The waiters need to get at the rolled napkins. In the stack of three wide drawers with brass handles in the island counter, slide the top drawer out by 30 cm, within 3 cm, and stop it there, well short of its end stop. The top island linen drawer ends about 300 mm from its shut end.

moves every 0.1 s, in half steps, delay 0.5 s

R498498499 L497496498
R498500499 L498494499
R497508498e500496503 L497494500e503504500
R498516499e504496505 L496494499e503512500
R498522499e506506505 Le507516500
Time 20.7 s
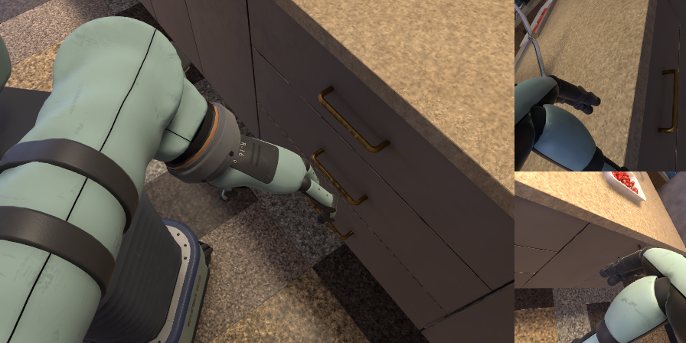C562 R499595295500600500599500483081t513490603i518589604m503590605e459537227 L504601393500600500402500518081t513510603i518411604m503411605e429565451

R498528499e508514503 Le510524500
R500530497e510520503 L500494497e511530498
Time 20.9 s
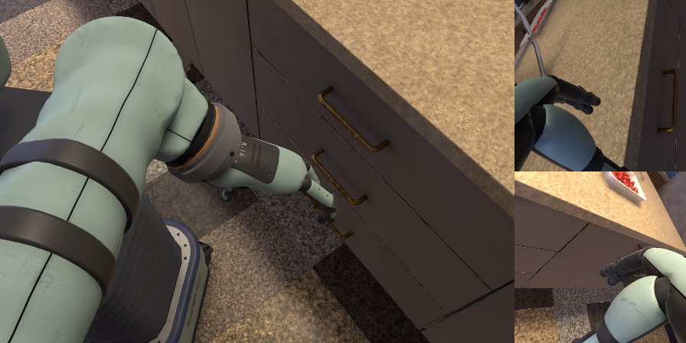C562 R499595295500600500599500483081t513490603i518589604m503590605e459538227 L504601393500600500402500518081t513510603i518411604m503411605e429565451

R500530497e510522503 Le510528500
R497534498e513526502 Le511532498
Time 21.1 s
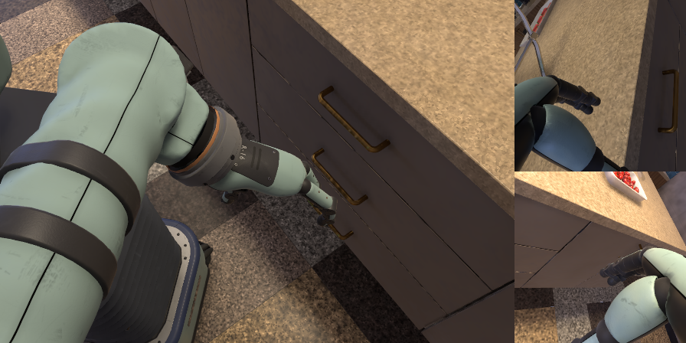C562 R499597295500600500599500483081t513490603i518589604m503590605e459537227 L504601393500600500402500518081t513510603i518411604m503411605e429565451

R496532499e512524504 Le513530500
R496530499e513526502 L497496498e514528498
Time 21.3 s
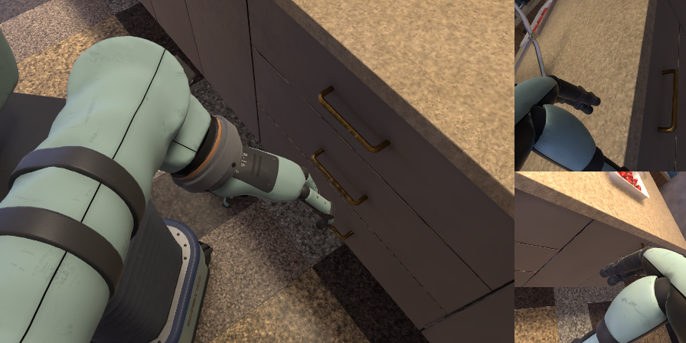C562 R499600295500600500599500483081t513490603i518589604m503590605e460538227 L503601394500600500402500517081t513510603i518411604m503411605e430567451

R498526499e512524501 Le514526498
R498520499e505512504 L498498499e511516498
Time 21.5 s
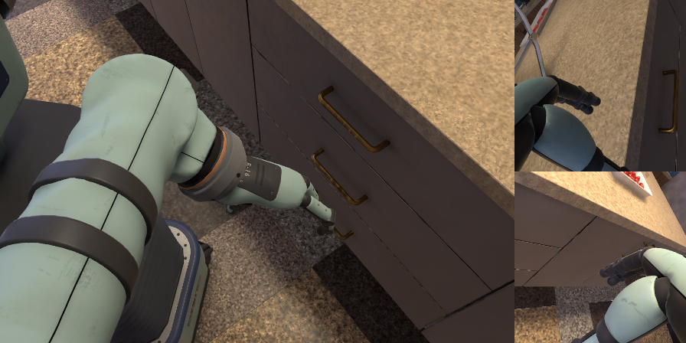C562 R500604295500600500599500483081t513490603i518589604m503590605e461540228 L504601393500600500402500518081t513510603i518411604m503411605e431570451

R496514499e506514502 Le514522498
R496504499e503510500 L498498499e514518498
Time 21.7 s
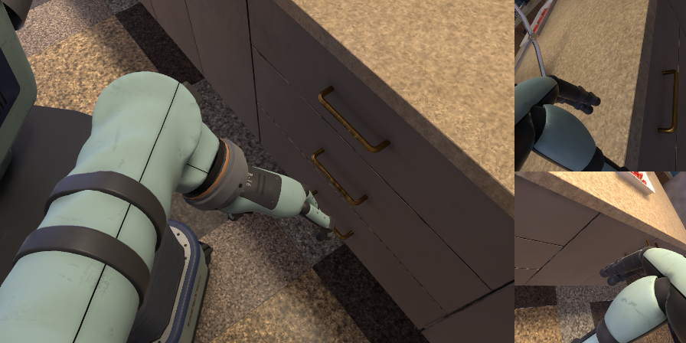C562 R500608295500600500599500483081t513490603i518589604m503590605e463542228 L504601393500600500402500518081t513510603i518411604m503411605e432575451

Re500500500
hold
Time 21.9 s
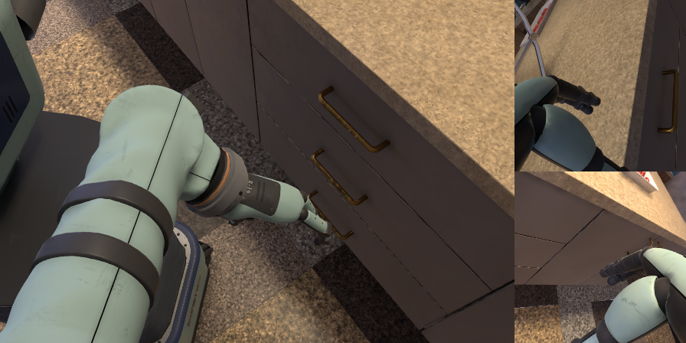C562 R500612295500600500599500483081t513490603i518589604m503590605e464545228 L504601393500600500402500517081t513510603i518411604m503411605e433578451

hold
R496500499
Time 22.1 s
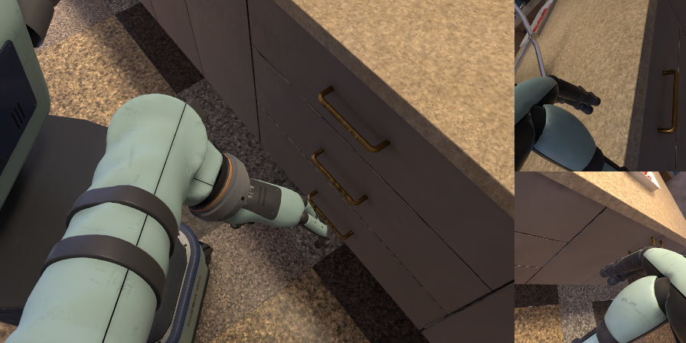C562 R499615295500600500599500483081t513490603i518589604m503590605e464546228 L504601394500600500402500518081t513510603i518411604m503411605e434580451

hold
R502500501t500504501i500497501m500496500
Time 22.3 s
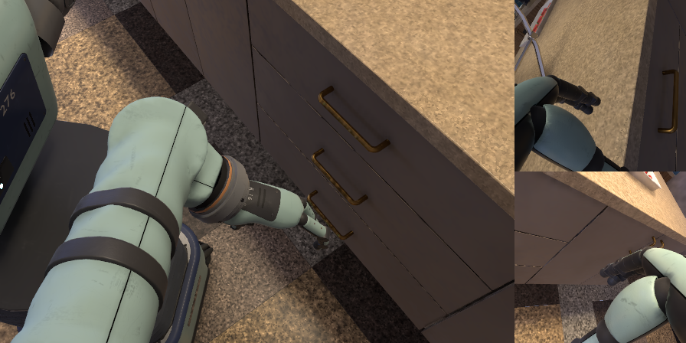C562 R500615295500600500599500483081t513490603i518589604m503590605e465548228 L504601394500600500402500518081t513510603i518411604m503411605e435583450

R506502509503494500500t500509501i500491501m500491500
R511508523506486499500t500511501i500489501m500488500 L496496499
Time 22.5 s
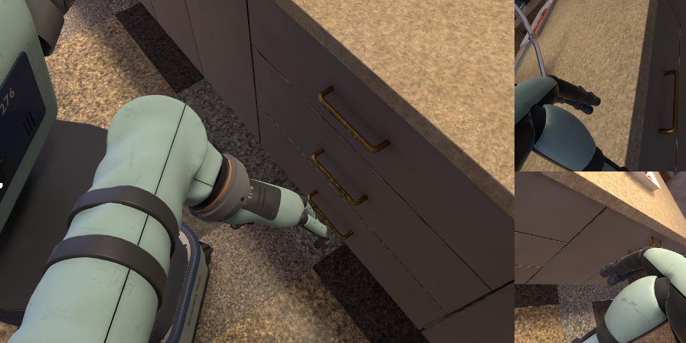C562 R499615295500600500599500483081t513490603i518589604m503590605e465547228 L504601393500600500402500518081t513510603i518411604m503411605e435583450

R518516543510478500500t500513500i500488500m500488500
R526522559512470501500t500511500i500490500m500488500
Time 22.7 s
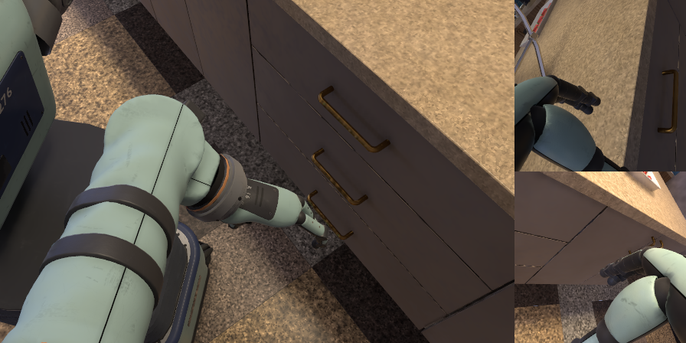C562 R499615295500600500599500483081t513490603i518589604m503590605e465547228 L503601394500600500402500518081t513510603i518411604m503411605e435583450

R527526565513468500500t500511500i500489500m500488500
R522526564515468496500t500513500i500489500m500488500
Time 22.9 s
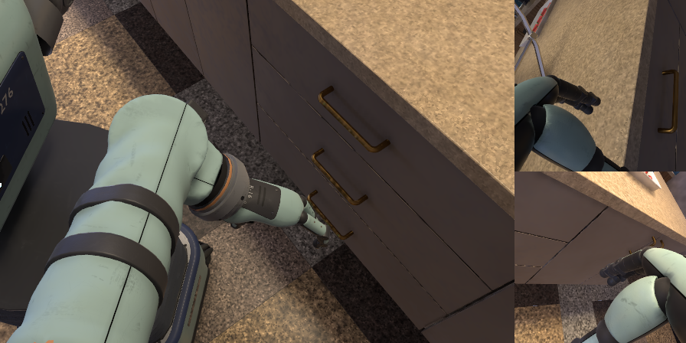C562 R500615296500600500599500484081t513492604i518588605m503588605e465547229 L504601393500600500402500518081t513510603i518411604m503411605e435583450

R519526561516466495500t500507500m500492500
R518526560519468494500t501511498i500495499m500497499
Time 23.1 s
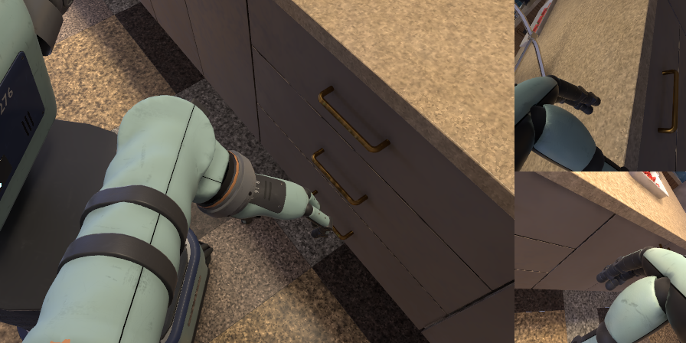C562 R501616299500600502600500490068t513499605i518579606m503580605e466549229 L504601394500600500402500518081t513510603i518411604m503411605e435583450

R516524559519470494500t500500499i500497500m500498500
R516524559519470492500t500501500i500498500
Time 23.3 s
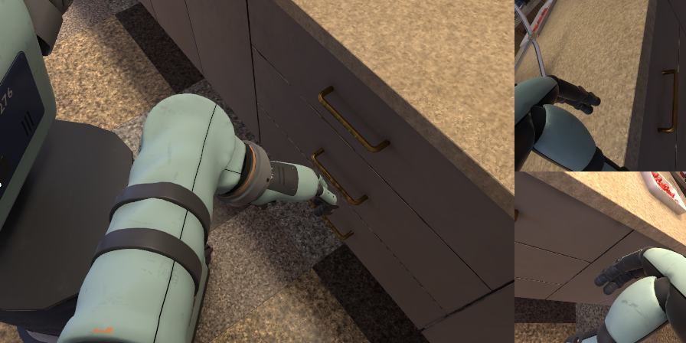C562 R505619306498600506600501502054t513506605i518573606m503573605e469553231 L504601394500600500402500517081t513510603i518411604m503411605e435583450

R516526559521470488500t501512498i500490498m500494499
R518526556522472487500t500501501i500498500m500498500
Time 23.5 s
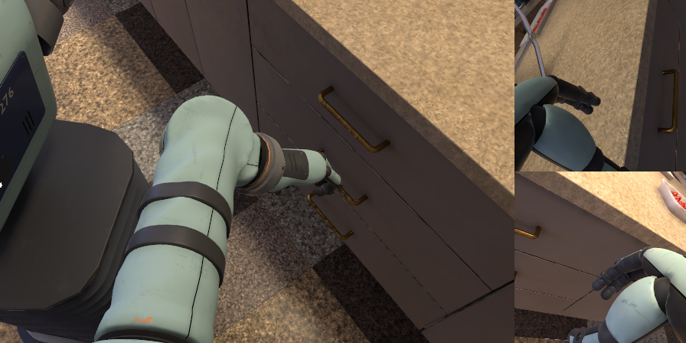C562 R507623314498599511599500515040t513513605i518566606m503566605e471558233 L504601394500600500402500517081t513510603i518411604m503411605e435583450

R521526553524476485500t500510498i500493499m500496499
R523528549525478483500t499495501i500504501m500501501
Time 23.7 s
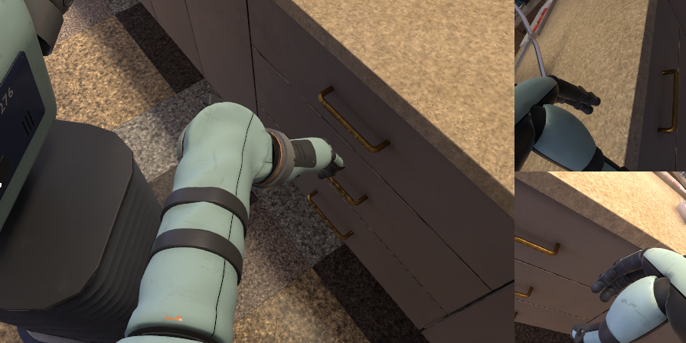C562 R509626321498598518596497526033t513517604i518563605m503564605e473564235 L504601394500600500402500517081t513510603i518411604m503411605e435583450

R530532547526480482500
R537536545527484477500
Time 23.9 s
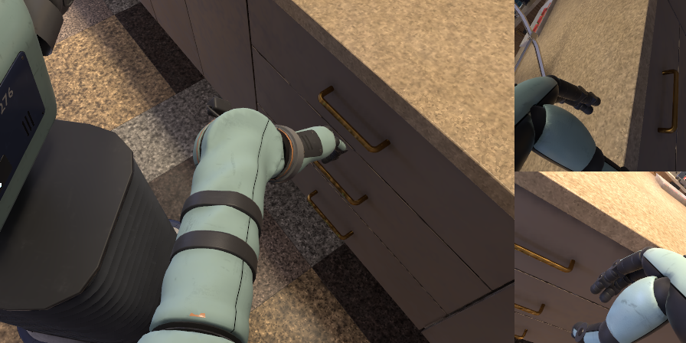C562 R511629328499597524593492537033t513517604i518562605m503563605e475569237 L504601394500600500402500517081t513510603i518411604m503411605e435583450

R540546540526488475500
R542556534525492473500e473632533
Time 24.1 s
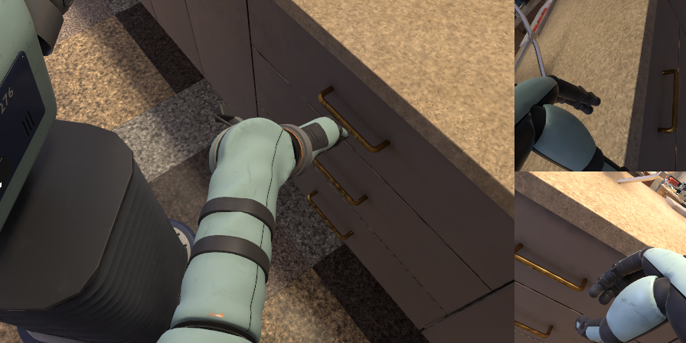C562 R514632335500595532588485545024t514522604i518557605m503560605e476576238 L504601394500600500402500517081t513510603i518411604m503411605e435583450

R540560527521496475500e460636540
R532556517515500479500e458610543
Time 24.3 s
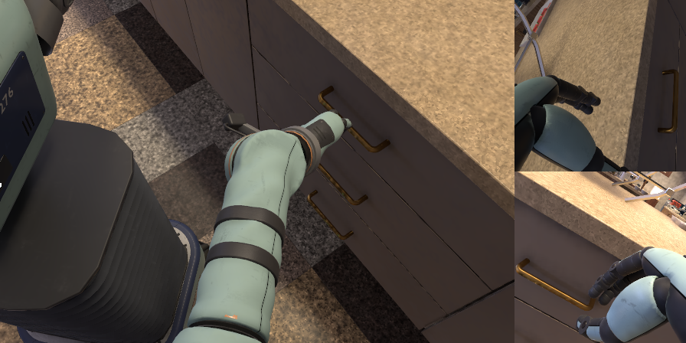C562 R517635341503591540583475551024t513523604i518558605m503560605e477584240 L504601394500600500402500517081t513510603i518411604m503411605e435583450

R521540508509502484500e467572535 L497496498
R509524504504502491500e478544523
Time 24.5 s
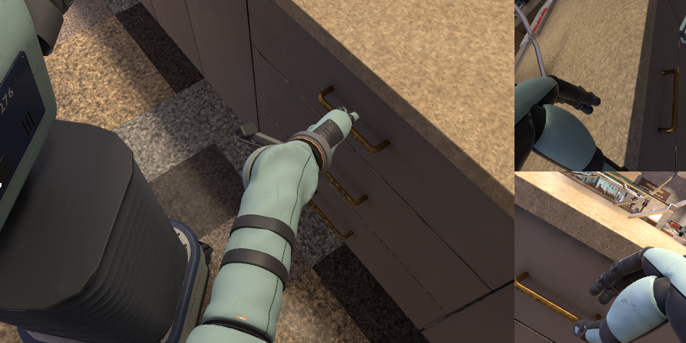C562 R522639346508587549577464552029t513519604i518560605m503561605e477593243 L504601394500600500402500517081t513510603i518411604m503411605e435583450

R502510501504502495500e488522513
Re495506506
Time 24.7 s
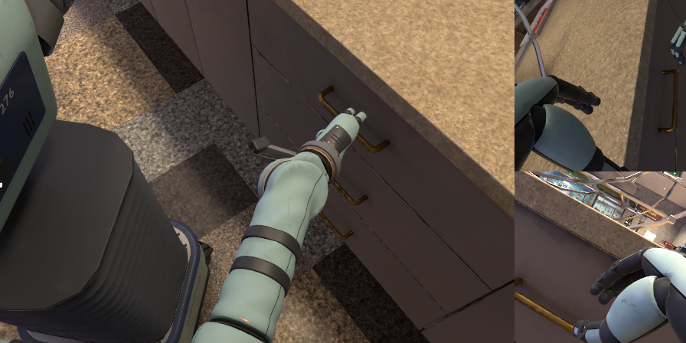C562 R527646350514581556572453551030t513518604i518561605m503561606e474606246 L504601394500600500402500517081t513510603i518411604m503411605e435583450

hold
hold
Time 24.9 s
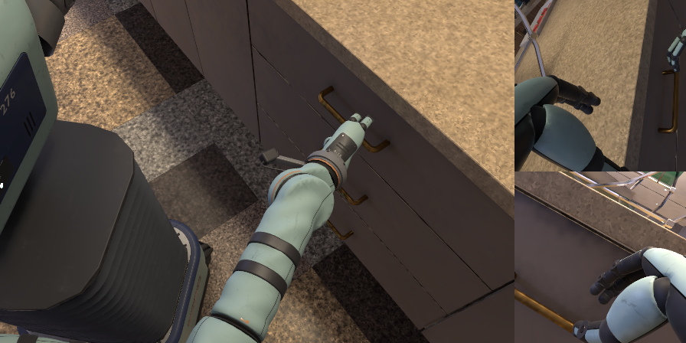C562 R530652352519578560568446549030t513518604i518561605m503561605e470618250 L504601394500600500402500517081t513510603i518411604m503411605e435583450

hold
hold
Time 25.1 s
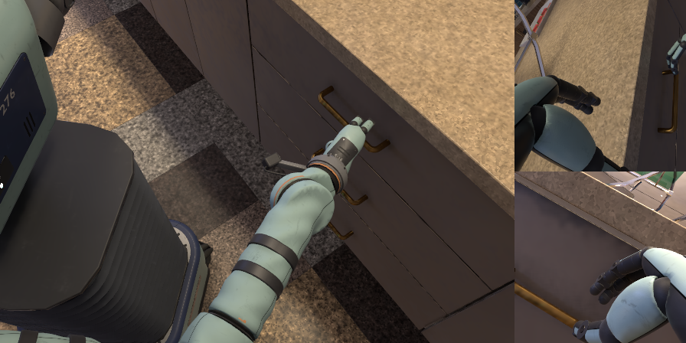C562 R531654352521577561567443548030t513518604i518561605m503561605e468623253 L504601393500600500402500517081t513510603i518411604m503411605e435583450

R497494498
hold
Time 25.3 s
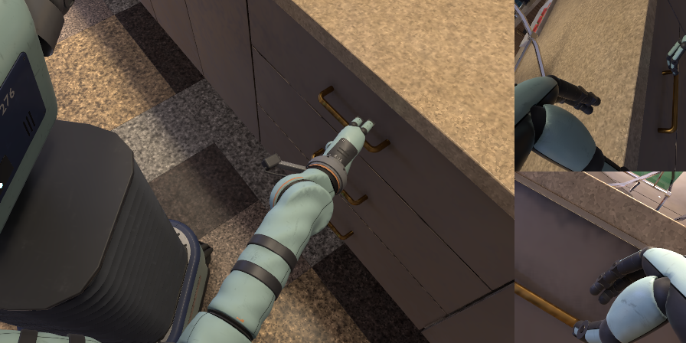C562 R531654352521576561567443547030t513518604i518561605m503561605e467624253 L504601393500600500402500518081t513510603i518411604m503411605e435583450

R497494498
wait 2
R497498500
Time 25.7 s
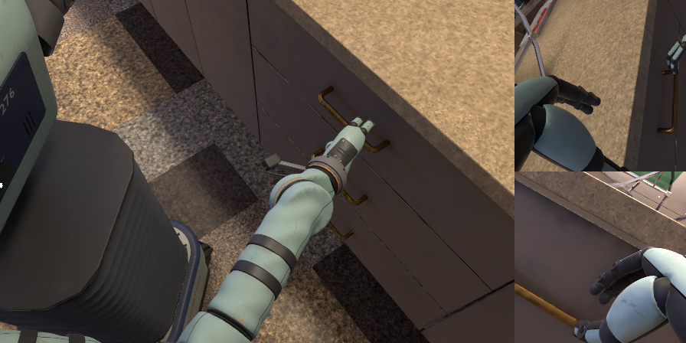C562 R531654352522576561567443547030t513518604i518561605m503561605e467624253 L504601393500600500402500517081t513510603i518411604m503411605e435583450

R498506506
R501516516
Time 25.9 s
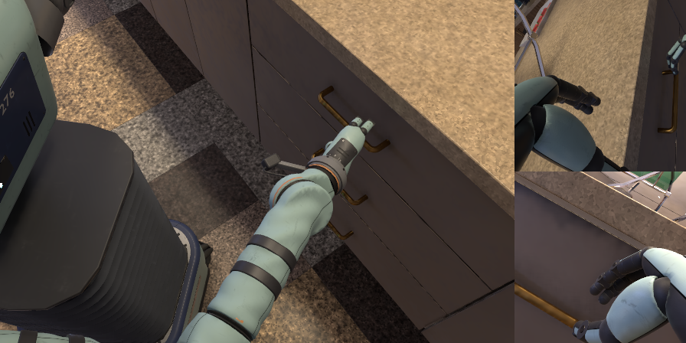C562 R531654352522576561567443547030t513518604i518561605m503561605e467624253 L504601393500600500402500517081t513510603i518411604m503411605e435583450

R505526524
R507532528
R507532528
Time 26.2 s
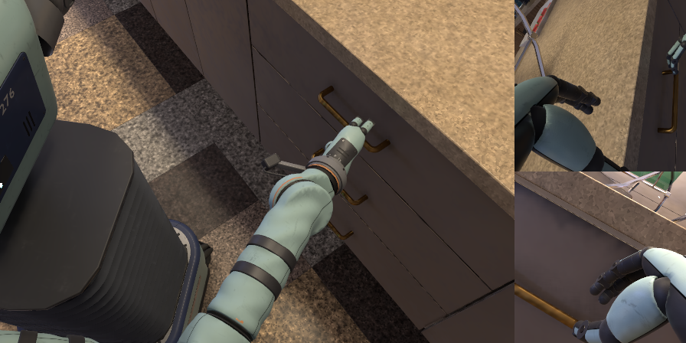C562 R531654352522576561567443547030t513518604i518561605m503561605e467624253 L504601393500600500402500518081t513510603i518411604m503411605e435583450

R507528525t500503500i500498500m500497500
R504518515t500505500i500495500m500494500
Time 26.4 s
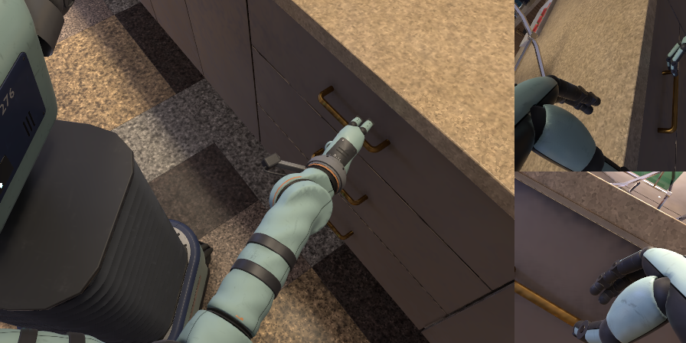C562 R531655353522576561567443547030t513518604i518561605m503561605e467624254 L504601393500600500402500517081t513510603i518411604m503411605e435583450

R501508508t500505500
R498502503t500504500i500495500m500494500
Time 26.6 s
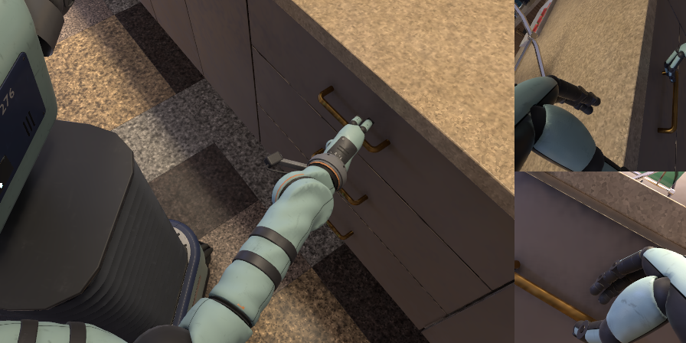C562 R532659356521576561567443547030t513518604i518561605m503561605e466625258 L504601393500600500402500517081t513510603i518411604m503411605e435583450

Rt500504500i500501500m500494500
Ri500501500m500499500
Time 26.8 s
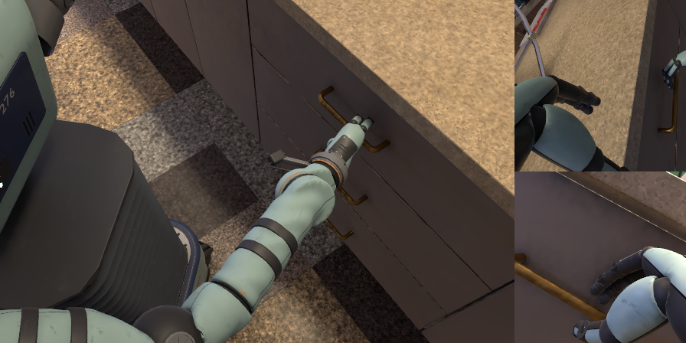C562 R533663360521576561567443547030t513518604i518561605m503561606e466625264 L504601394500600500402500517081t513510603i518411604m503411605e435583450

Rt500503500m500500499
Rt500504500
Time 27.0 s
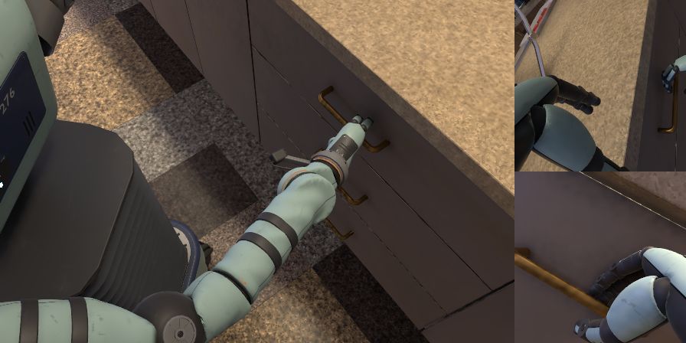C562 R534665361521576561567443547024t513521604i518558605m503557606e465625268 L504601394500600500402500517081t513510603i518411604m503411605e435583450

Rt500504500
Rt500504500
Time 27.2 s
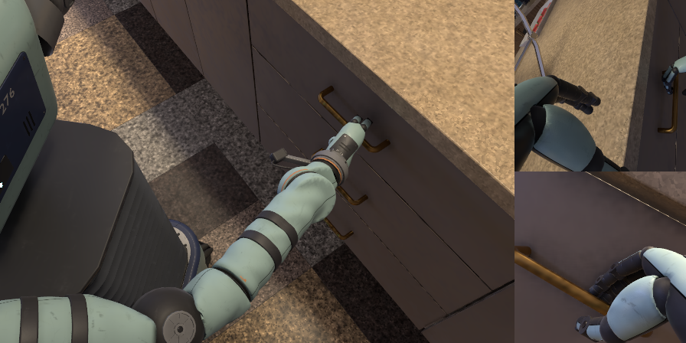C562 R534666362522576561567443547020t513524604i518557606m503555606e465625269 L504601393500600500402500517081t513510603i518411604m503411605e435583450

Rt500501499i500497499m500498499
Rt501506497i500493498m500496498
R490496493t501513495i499489497m500493498
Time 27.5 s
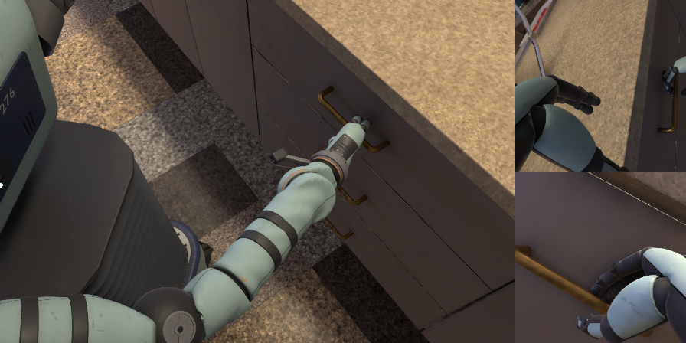C562 R534666362522576561567443547018t513526604i518558606m503555606e465626269 L504601393500600500402500517081t513510603i518411604m503411605e435583450

R481496488t502516493i499487496m500493497
R465496477t501512495
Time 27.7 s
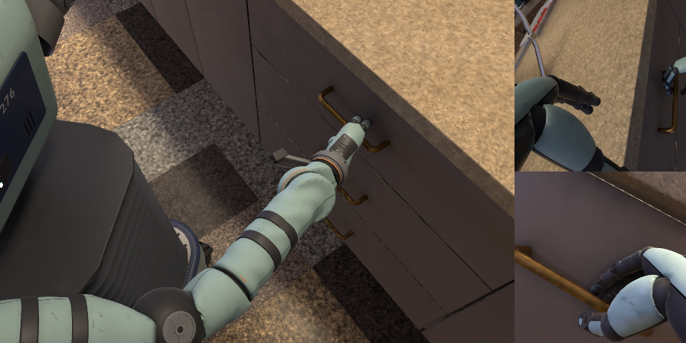C562 R534666362522576561567443547016t513528604i518558606m503555606e465626269 L504601393500600500402500517081t513510603i518411604m503411605e435583450

R447496463i500487496m501493497
R435496454t501509496e448562439
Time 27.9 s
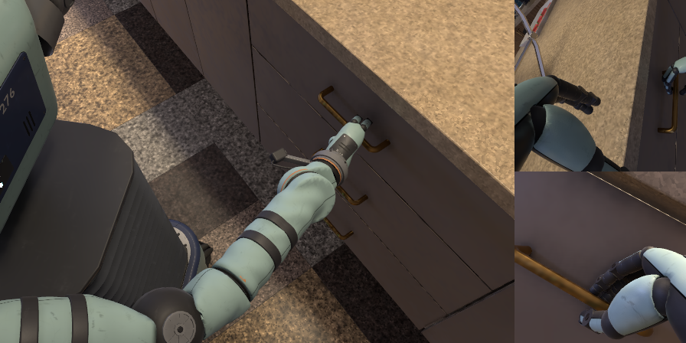C562 R534666362522576561567443547014t513530604i518557605m503555605e465626269 L504601393500600500402500517081t513510603i518411604m503411605e435583450

R430496450
R428496449t501510496
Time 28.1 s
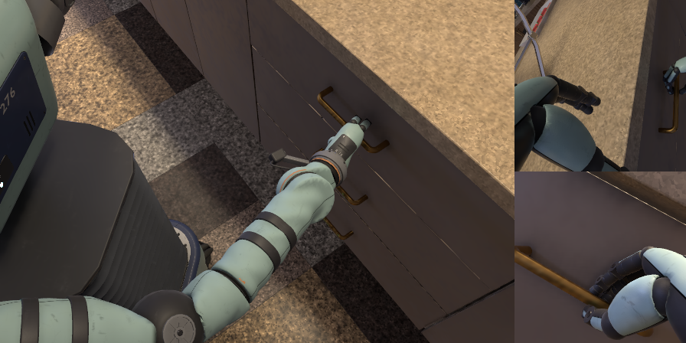C562 R533666361522576561567443547007t514536602i517556605m503554605e465626268 L504601394500600500402500517081t513510603i518411604m503411605e435583450

R428496449
R425496450
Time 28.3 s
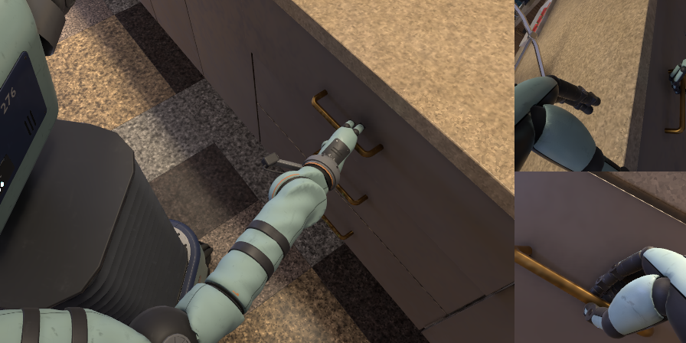C562 R529666358522576561567443547006t514537601i517556605m503554605e463629264 L504601394500600500402500518081t513510603i518411604m503411605e435583450

R425496450e415546464
R428496449e415538467
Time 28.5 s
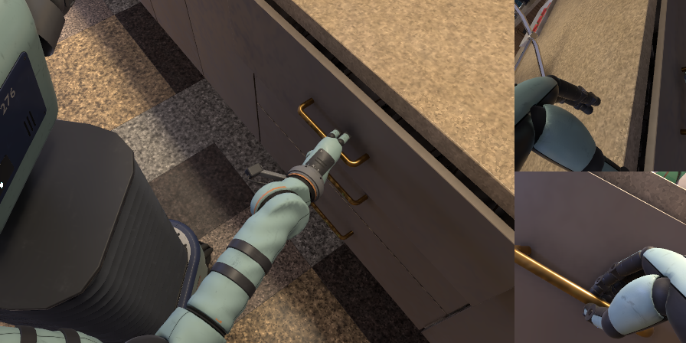C562 R522666353522576561567443547006t514536602i518555605m504553605e457636257 L504601393500600500402500518081t513510603i518411604m503411605e435583450

R428498449e423526463
R428498449e425518460
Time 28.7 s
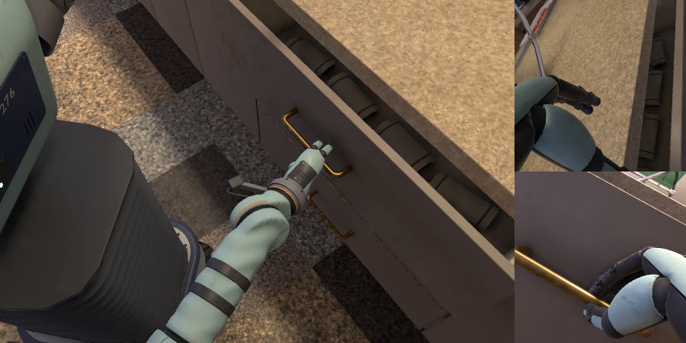C562 R514666348522576561567443547006t514536602i518555605m504553605e451642250 L504601394500600500402500518081t513510603i518411604m503411605e435583450

R428496449e427510458
R428496449
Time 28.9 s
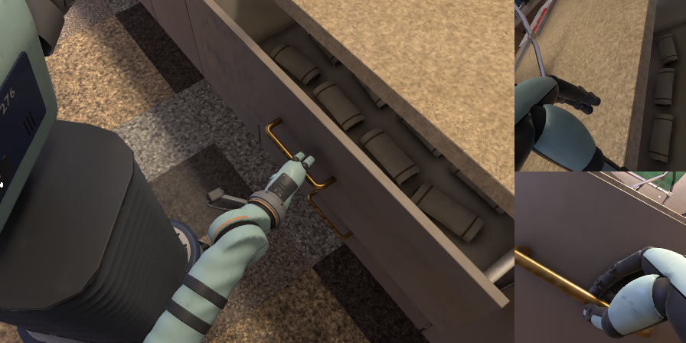C562 R506666342522576561567443547006t514535602i518555605m504553605e442647244 L504601394500600500402500518081t513510603i518411604m503411605e435583450

R430498450
R439498458
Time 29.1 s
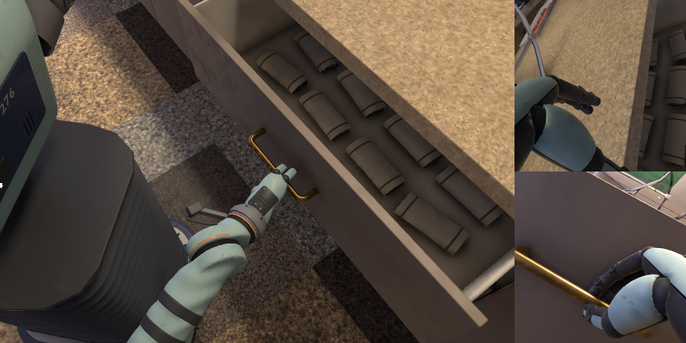C562 R498666336522576561567443547006t514535602i518555605m504553605e432652241 L504601393500600500402500518081t513510603i518411604m503411605e435583450

R452496467
R467496478500500500500
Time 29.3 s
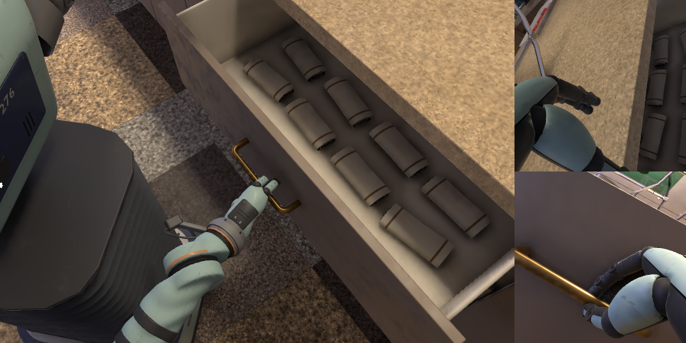C562 R490666331522576561567443547006t514535602i518555605m504553605e423654236 L504601394500600500402500518081t513510603i518411604m503411605e435583450

R479498485
R489498492
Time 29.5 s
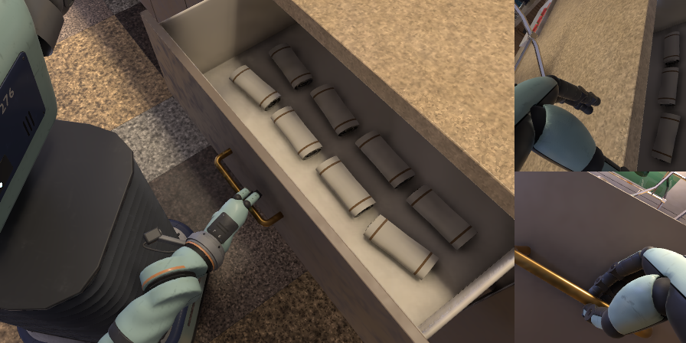C562 R483666325522576561567443547006t514535602i518555605m504553605e415654231 L504601394500600500402500518081t513510603i518411604m503411605e435583450

hold
hold
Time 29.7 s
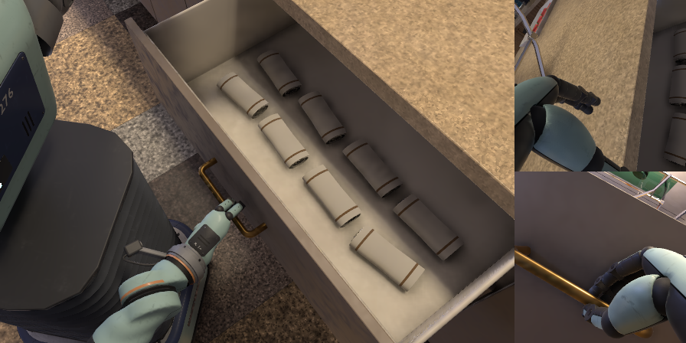C562 R476666321522576561567443547006t514535602i518555605m504553605e408654226 L504601393500600500402500518081t513510603i518411604m503411605e435583450

Rt501510496i499492498m500496499
R498496499t500504498i500497499m500498499
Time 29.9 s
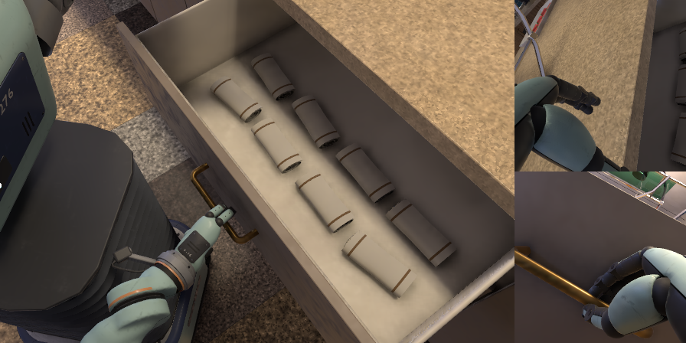C562 R473666319522576561567443547006t514535602i518555605m504553605e404653224 L504601393500600500402500518081t513510603i518411604m503411605e435583450

Rt500499500i500501500m500501500
hold
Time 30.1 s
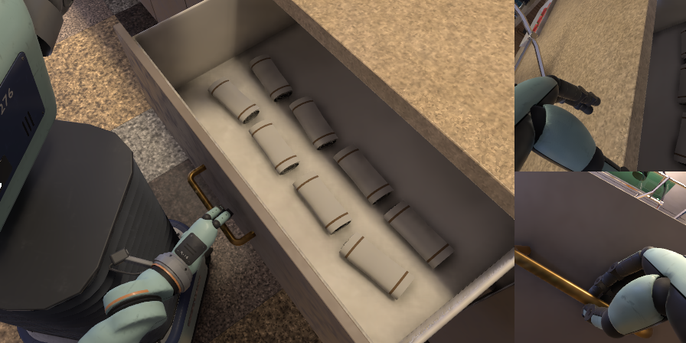C562 R473666318522576561567443547006t514535602i518555605m504552605e403652223 L504601393500600500402500518081t513510603i518411604m503411605e435583450

Rt500498500i500502500m500502500
Rt500498500i500502500m500502500
Rt500496500i500503500m500504500
Rt500497500i500502500m500502500
Rt500493501m500502500
Rt499492502i500499500
Rt499492502
R496492495
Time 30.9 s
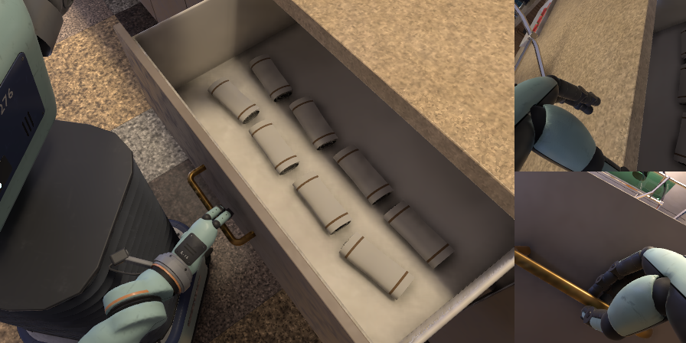C562 R473666318522576561567443547011t514533602i518557605m504555605e403652223 L504601393500600500402500518081t513510603i518411604m503411605e435583450

R496486489
R491478478t500498500
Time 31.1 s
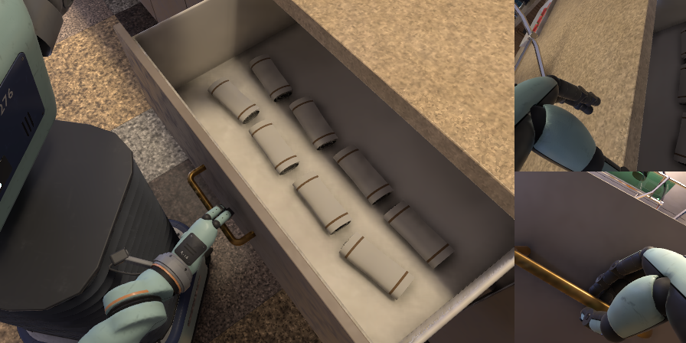C562 R473665318522576561567443547015t514531602i518559605m504557605e403652223 L504601393500600500402500518081t513510603i518411604m503411605e435583450

R487468468
R483462452
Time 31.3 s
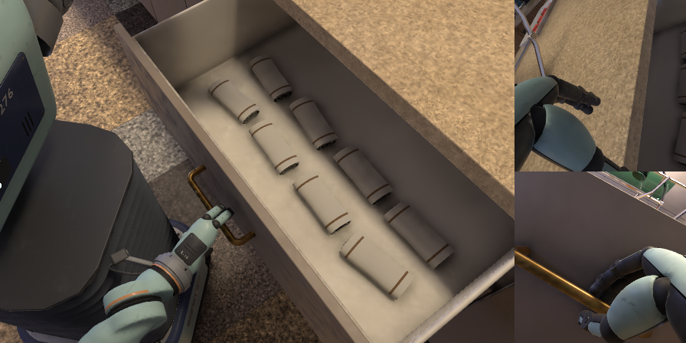C562 R473666318522576561567443547019t514527603i518559605m504558605e403652223 L504601393500600500402500518081t513510603i518411604m503411605e435583450

R479458437t500497500i500502500m500502500e478460442
R477460431t500492500i500508500m500508500e473448435
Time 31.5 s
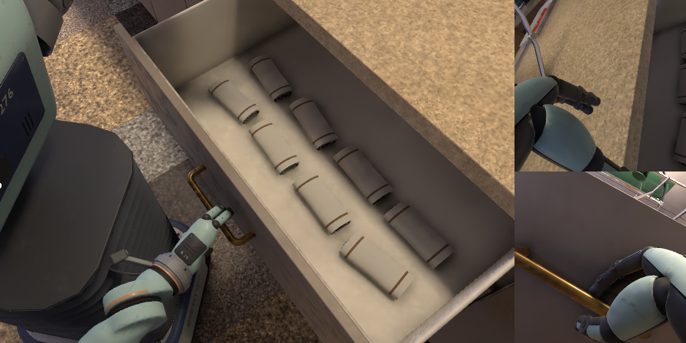C562 R472665318522576561567443547023t513523604i518558605m504558605e403652222 L504601393500600500402500517081t513510603i518411604m503411605e435583450

R475468429t500487500i500513500m500513500e474436431
R481480446t500483500i500517500m500517500e482442444
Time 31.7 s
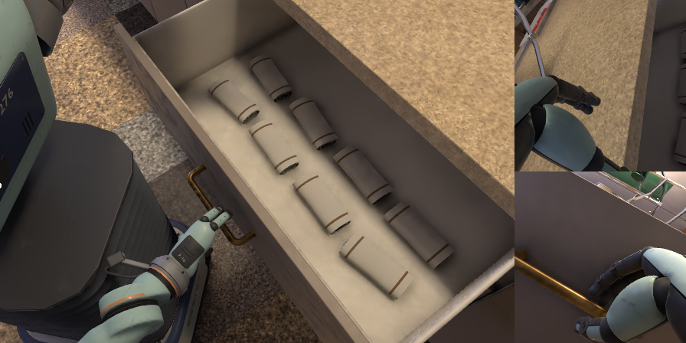C562 R472663316522576561567443547024t513522604i518558605m504558605e402651220 L504601393500600500402500518081t513510603i518411604m503411605e435583450

R488488466t500481500i500518500m500518500
R495494484t500482499i500515500m500518500
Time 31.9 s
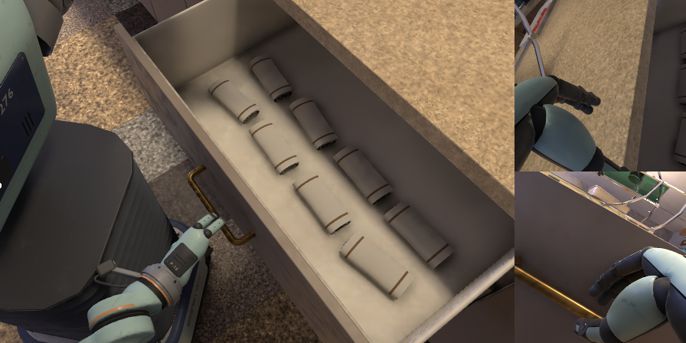C562 R470659311522576561567443547025t513521604i518558605m504558605e401648215 L504601393500600500402500518081t513510603i518411604m503411605e435583450

Rt500486499i500511500m500514500
R498498499i500507500
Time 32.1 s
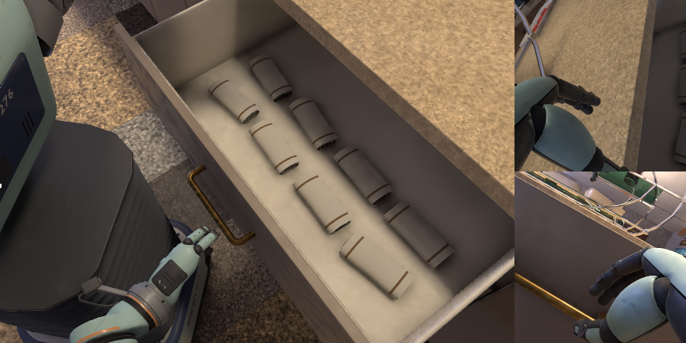C562 R468655303522576561567443547029t513519604i518560605m504560605e398642208 L504601393500600500402500518081t513510603i518411604m503411605e435583450

Rt500496499i500504499
hold
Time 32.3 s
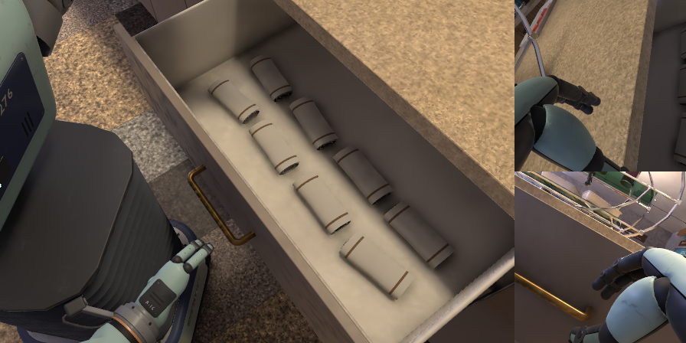C562 R465652297522576561567443547048t513510605i518570605m504570605e395635201 L503601393500600500402500518081t513510603i518411604m503411605e435583450

hold
hold
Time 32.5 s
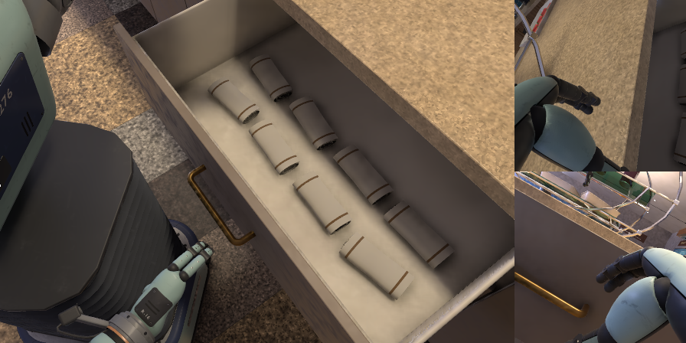C562 R465652295522576561567443547071t513498605i518581605m503581606e395633199 L504601393500600500402500518081t513510603i518411604m503411605e435583450

hold
hold
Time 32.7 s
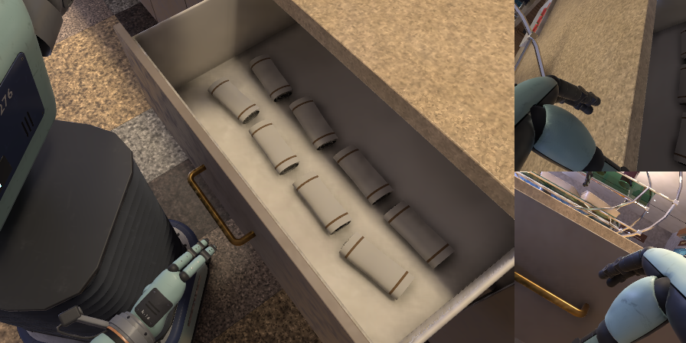C562 R465652295522576561567443547081t512491604i518587605m503588606e395633199 L504601393500600500402500518081t513510603i518411604m503411605e435583450

hold
hold
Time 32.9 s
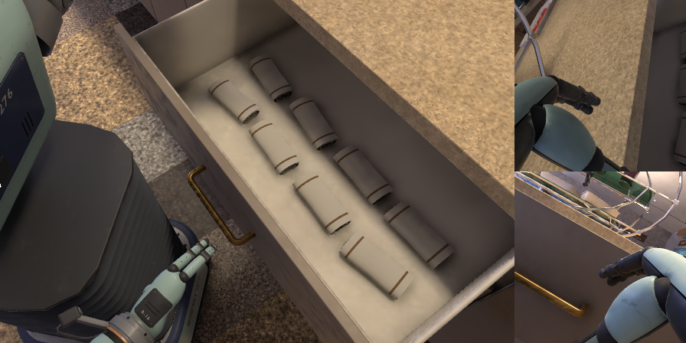C562 R465652295522576561567443547081t512490603i518587605m503589606e395633199 L504601393500600500402500518081t513510603i518411604m503411605e435583450

hold
hold
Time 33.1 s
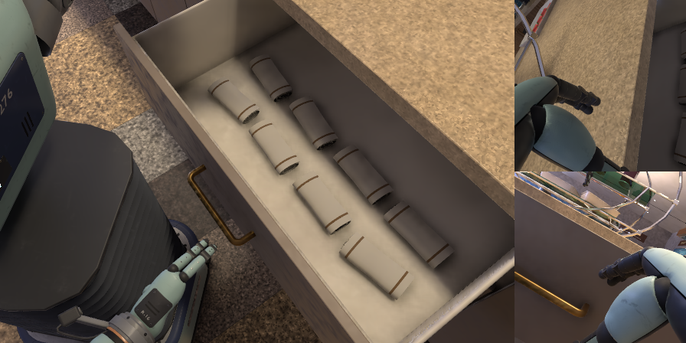C562 R465652295522576561567443547081t512489603i518587605m503589606e395633199 L504601393500600500402500518081t513510603i518411604m503411605e435583450

hold
hold
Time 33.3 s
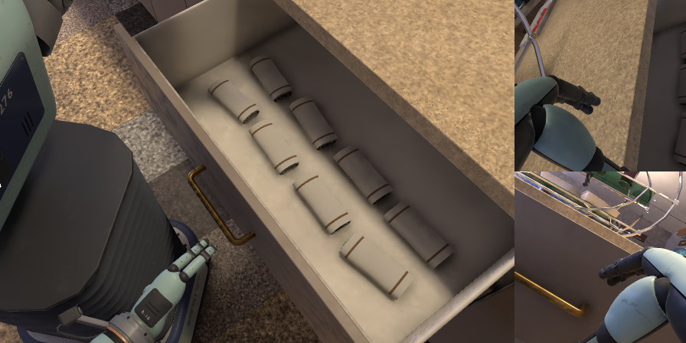C562 R465652295522576561567443547081t512489603i518587605m503589606e395633199 L504601393500600500402500518081t513510603i518411604m503411605e435583450

hold
hold
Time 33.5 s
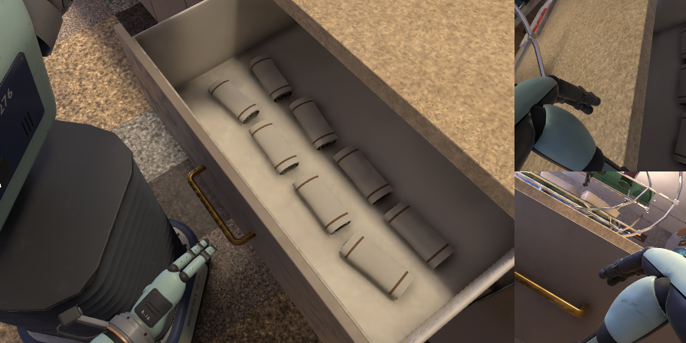C562 R465652295522576561567443547081t512489603i518587605m503589606e395633199 L504601393500600500402500518081t513510603i518411604m503411605e435583450

hold
hold
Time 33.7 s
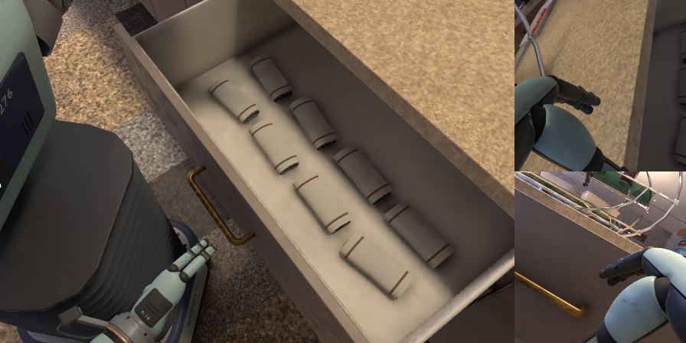C562 R465652295522576561567443547081t512489603i518587605m503589606e395633199 L504601393500600500402500518081t513510603i518411604m503411605e435583450

hold
hold
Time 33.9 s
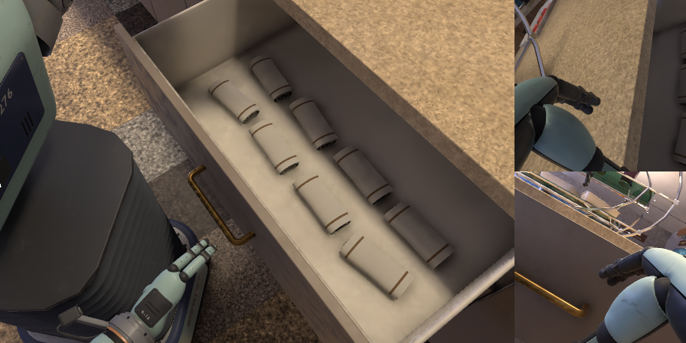C562 R465652295522576561567443547081t512489603i518587605m503589606e395633199 L504601393500600500402500518081t513510603i518411604m503411605e435583450

hold
hold
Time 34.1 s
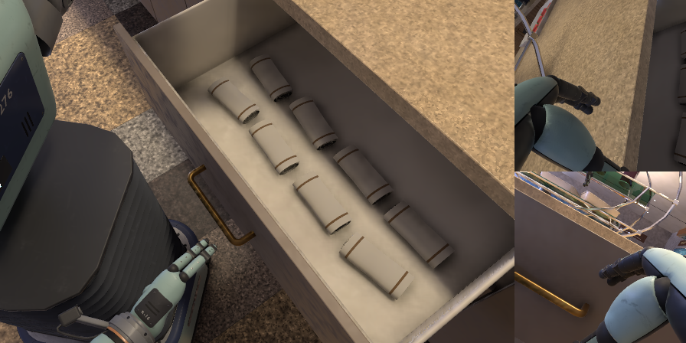C562 R465652295522576561567443547081t512489603i518587605m503589606e395633199 L504601393500600500402500518081t513510603i518411604m503411605e435583450

done
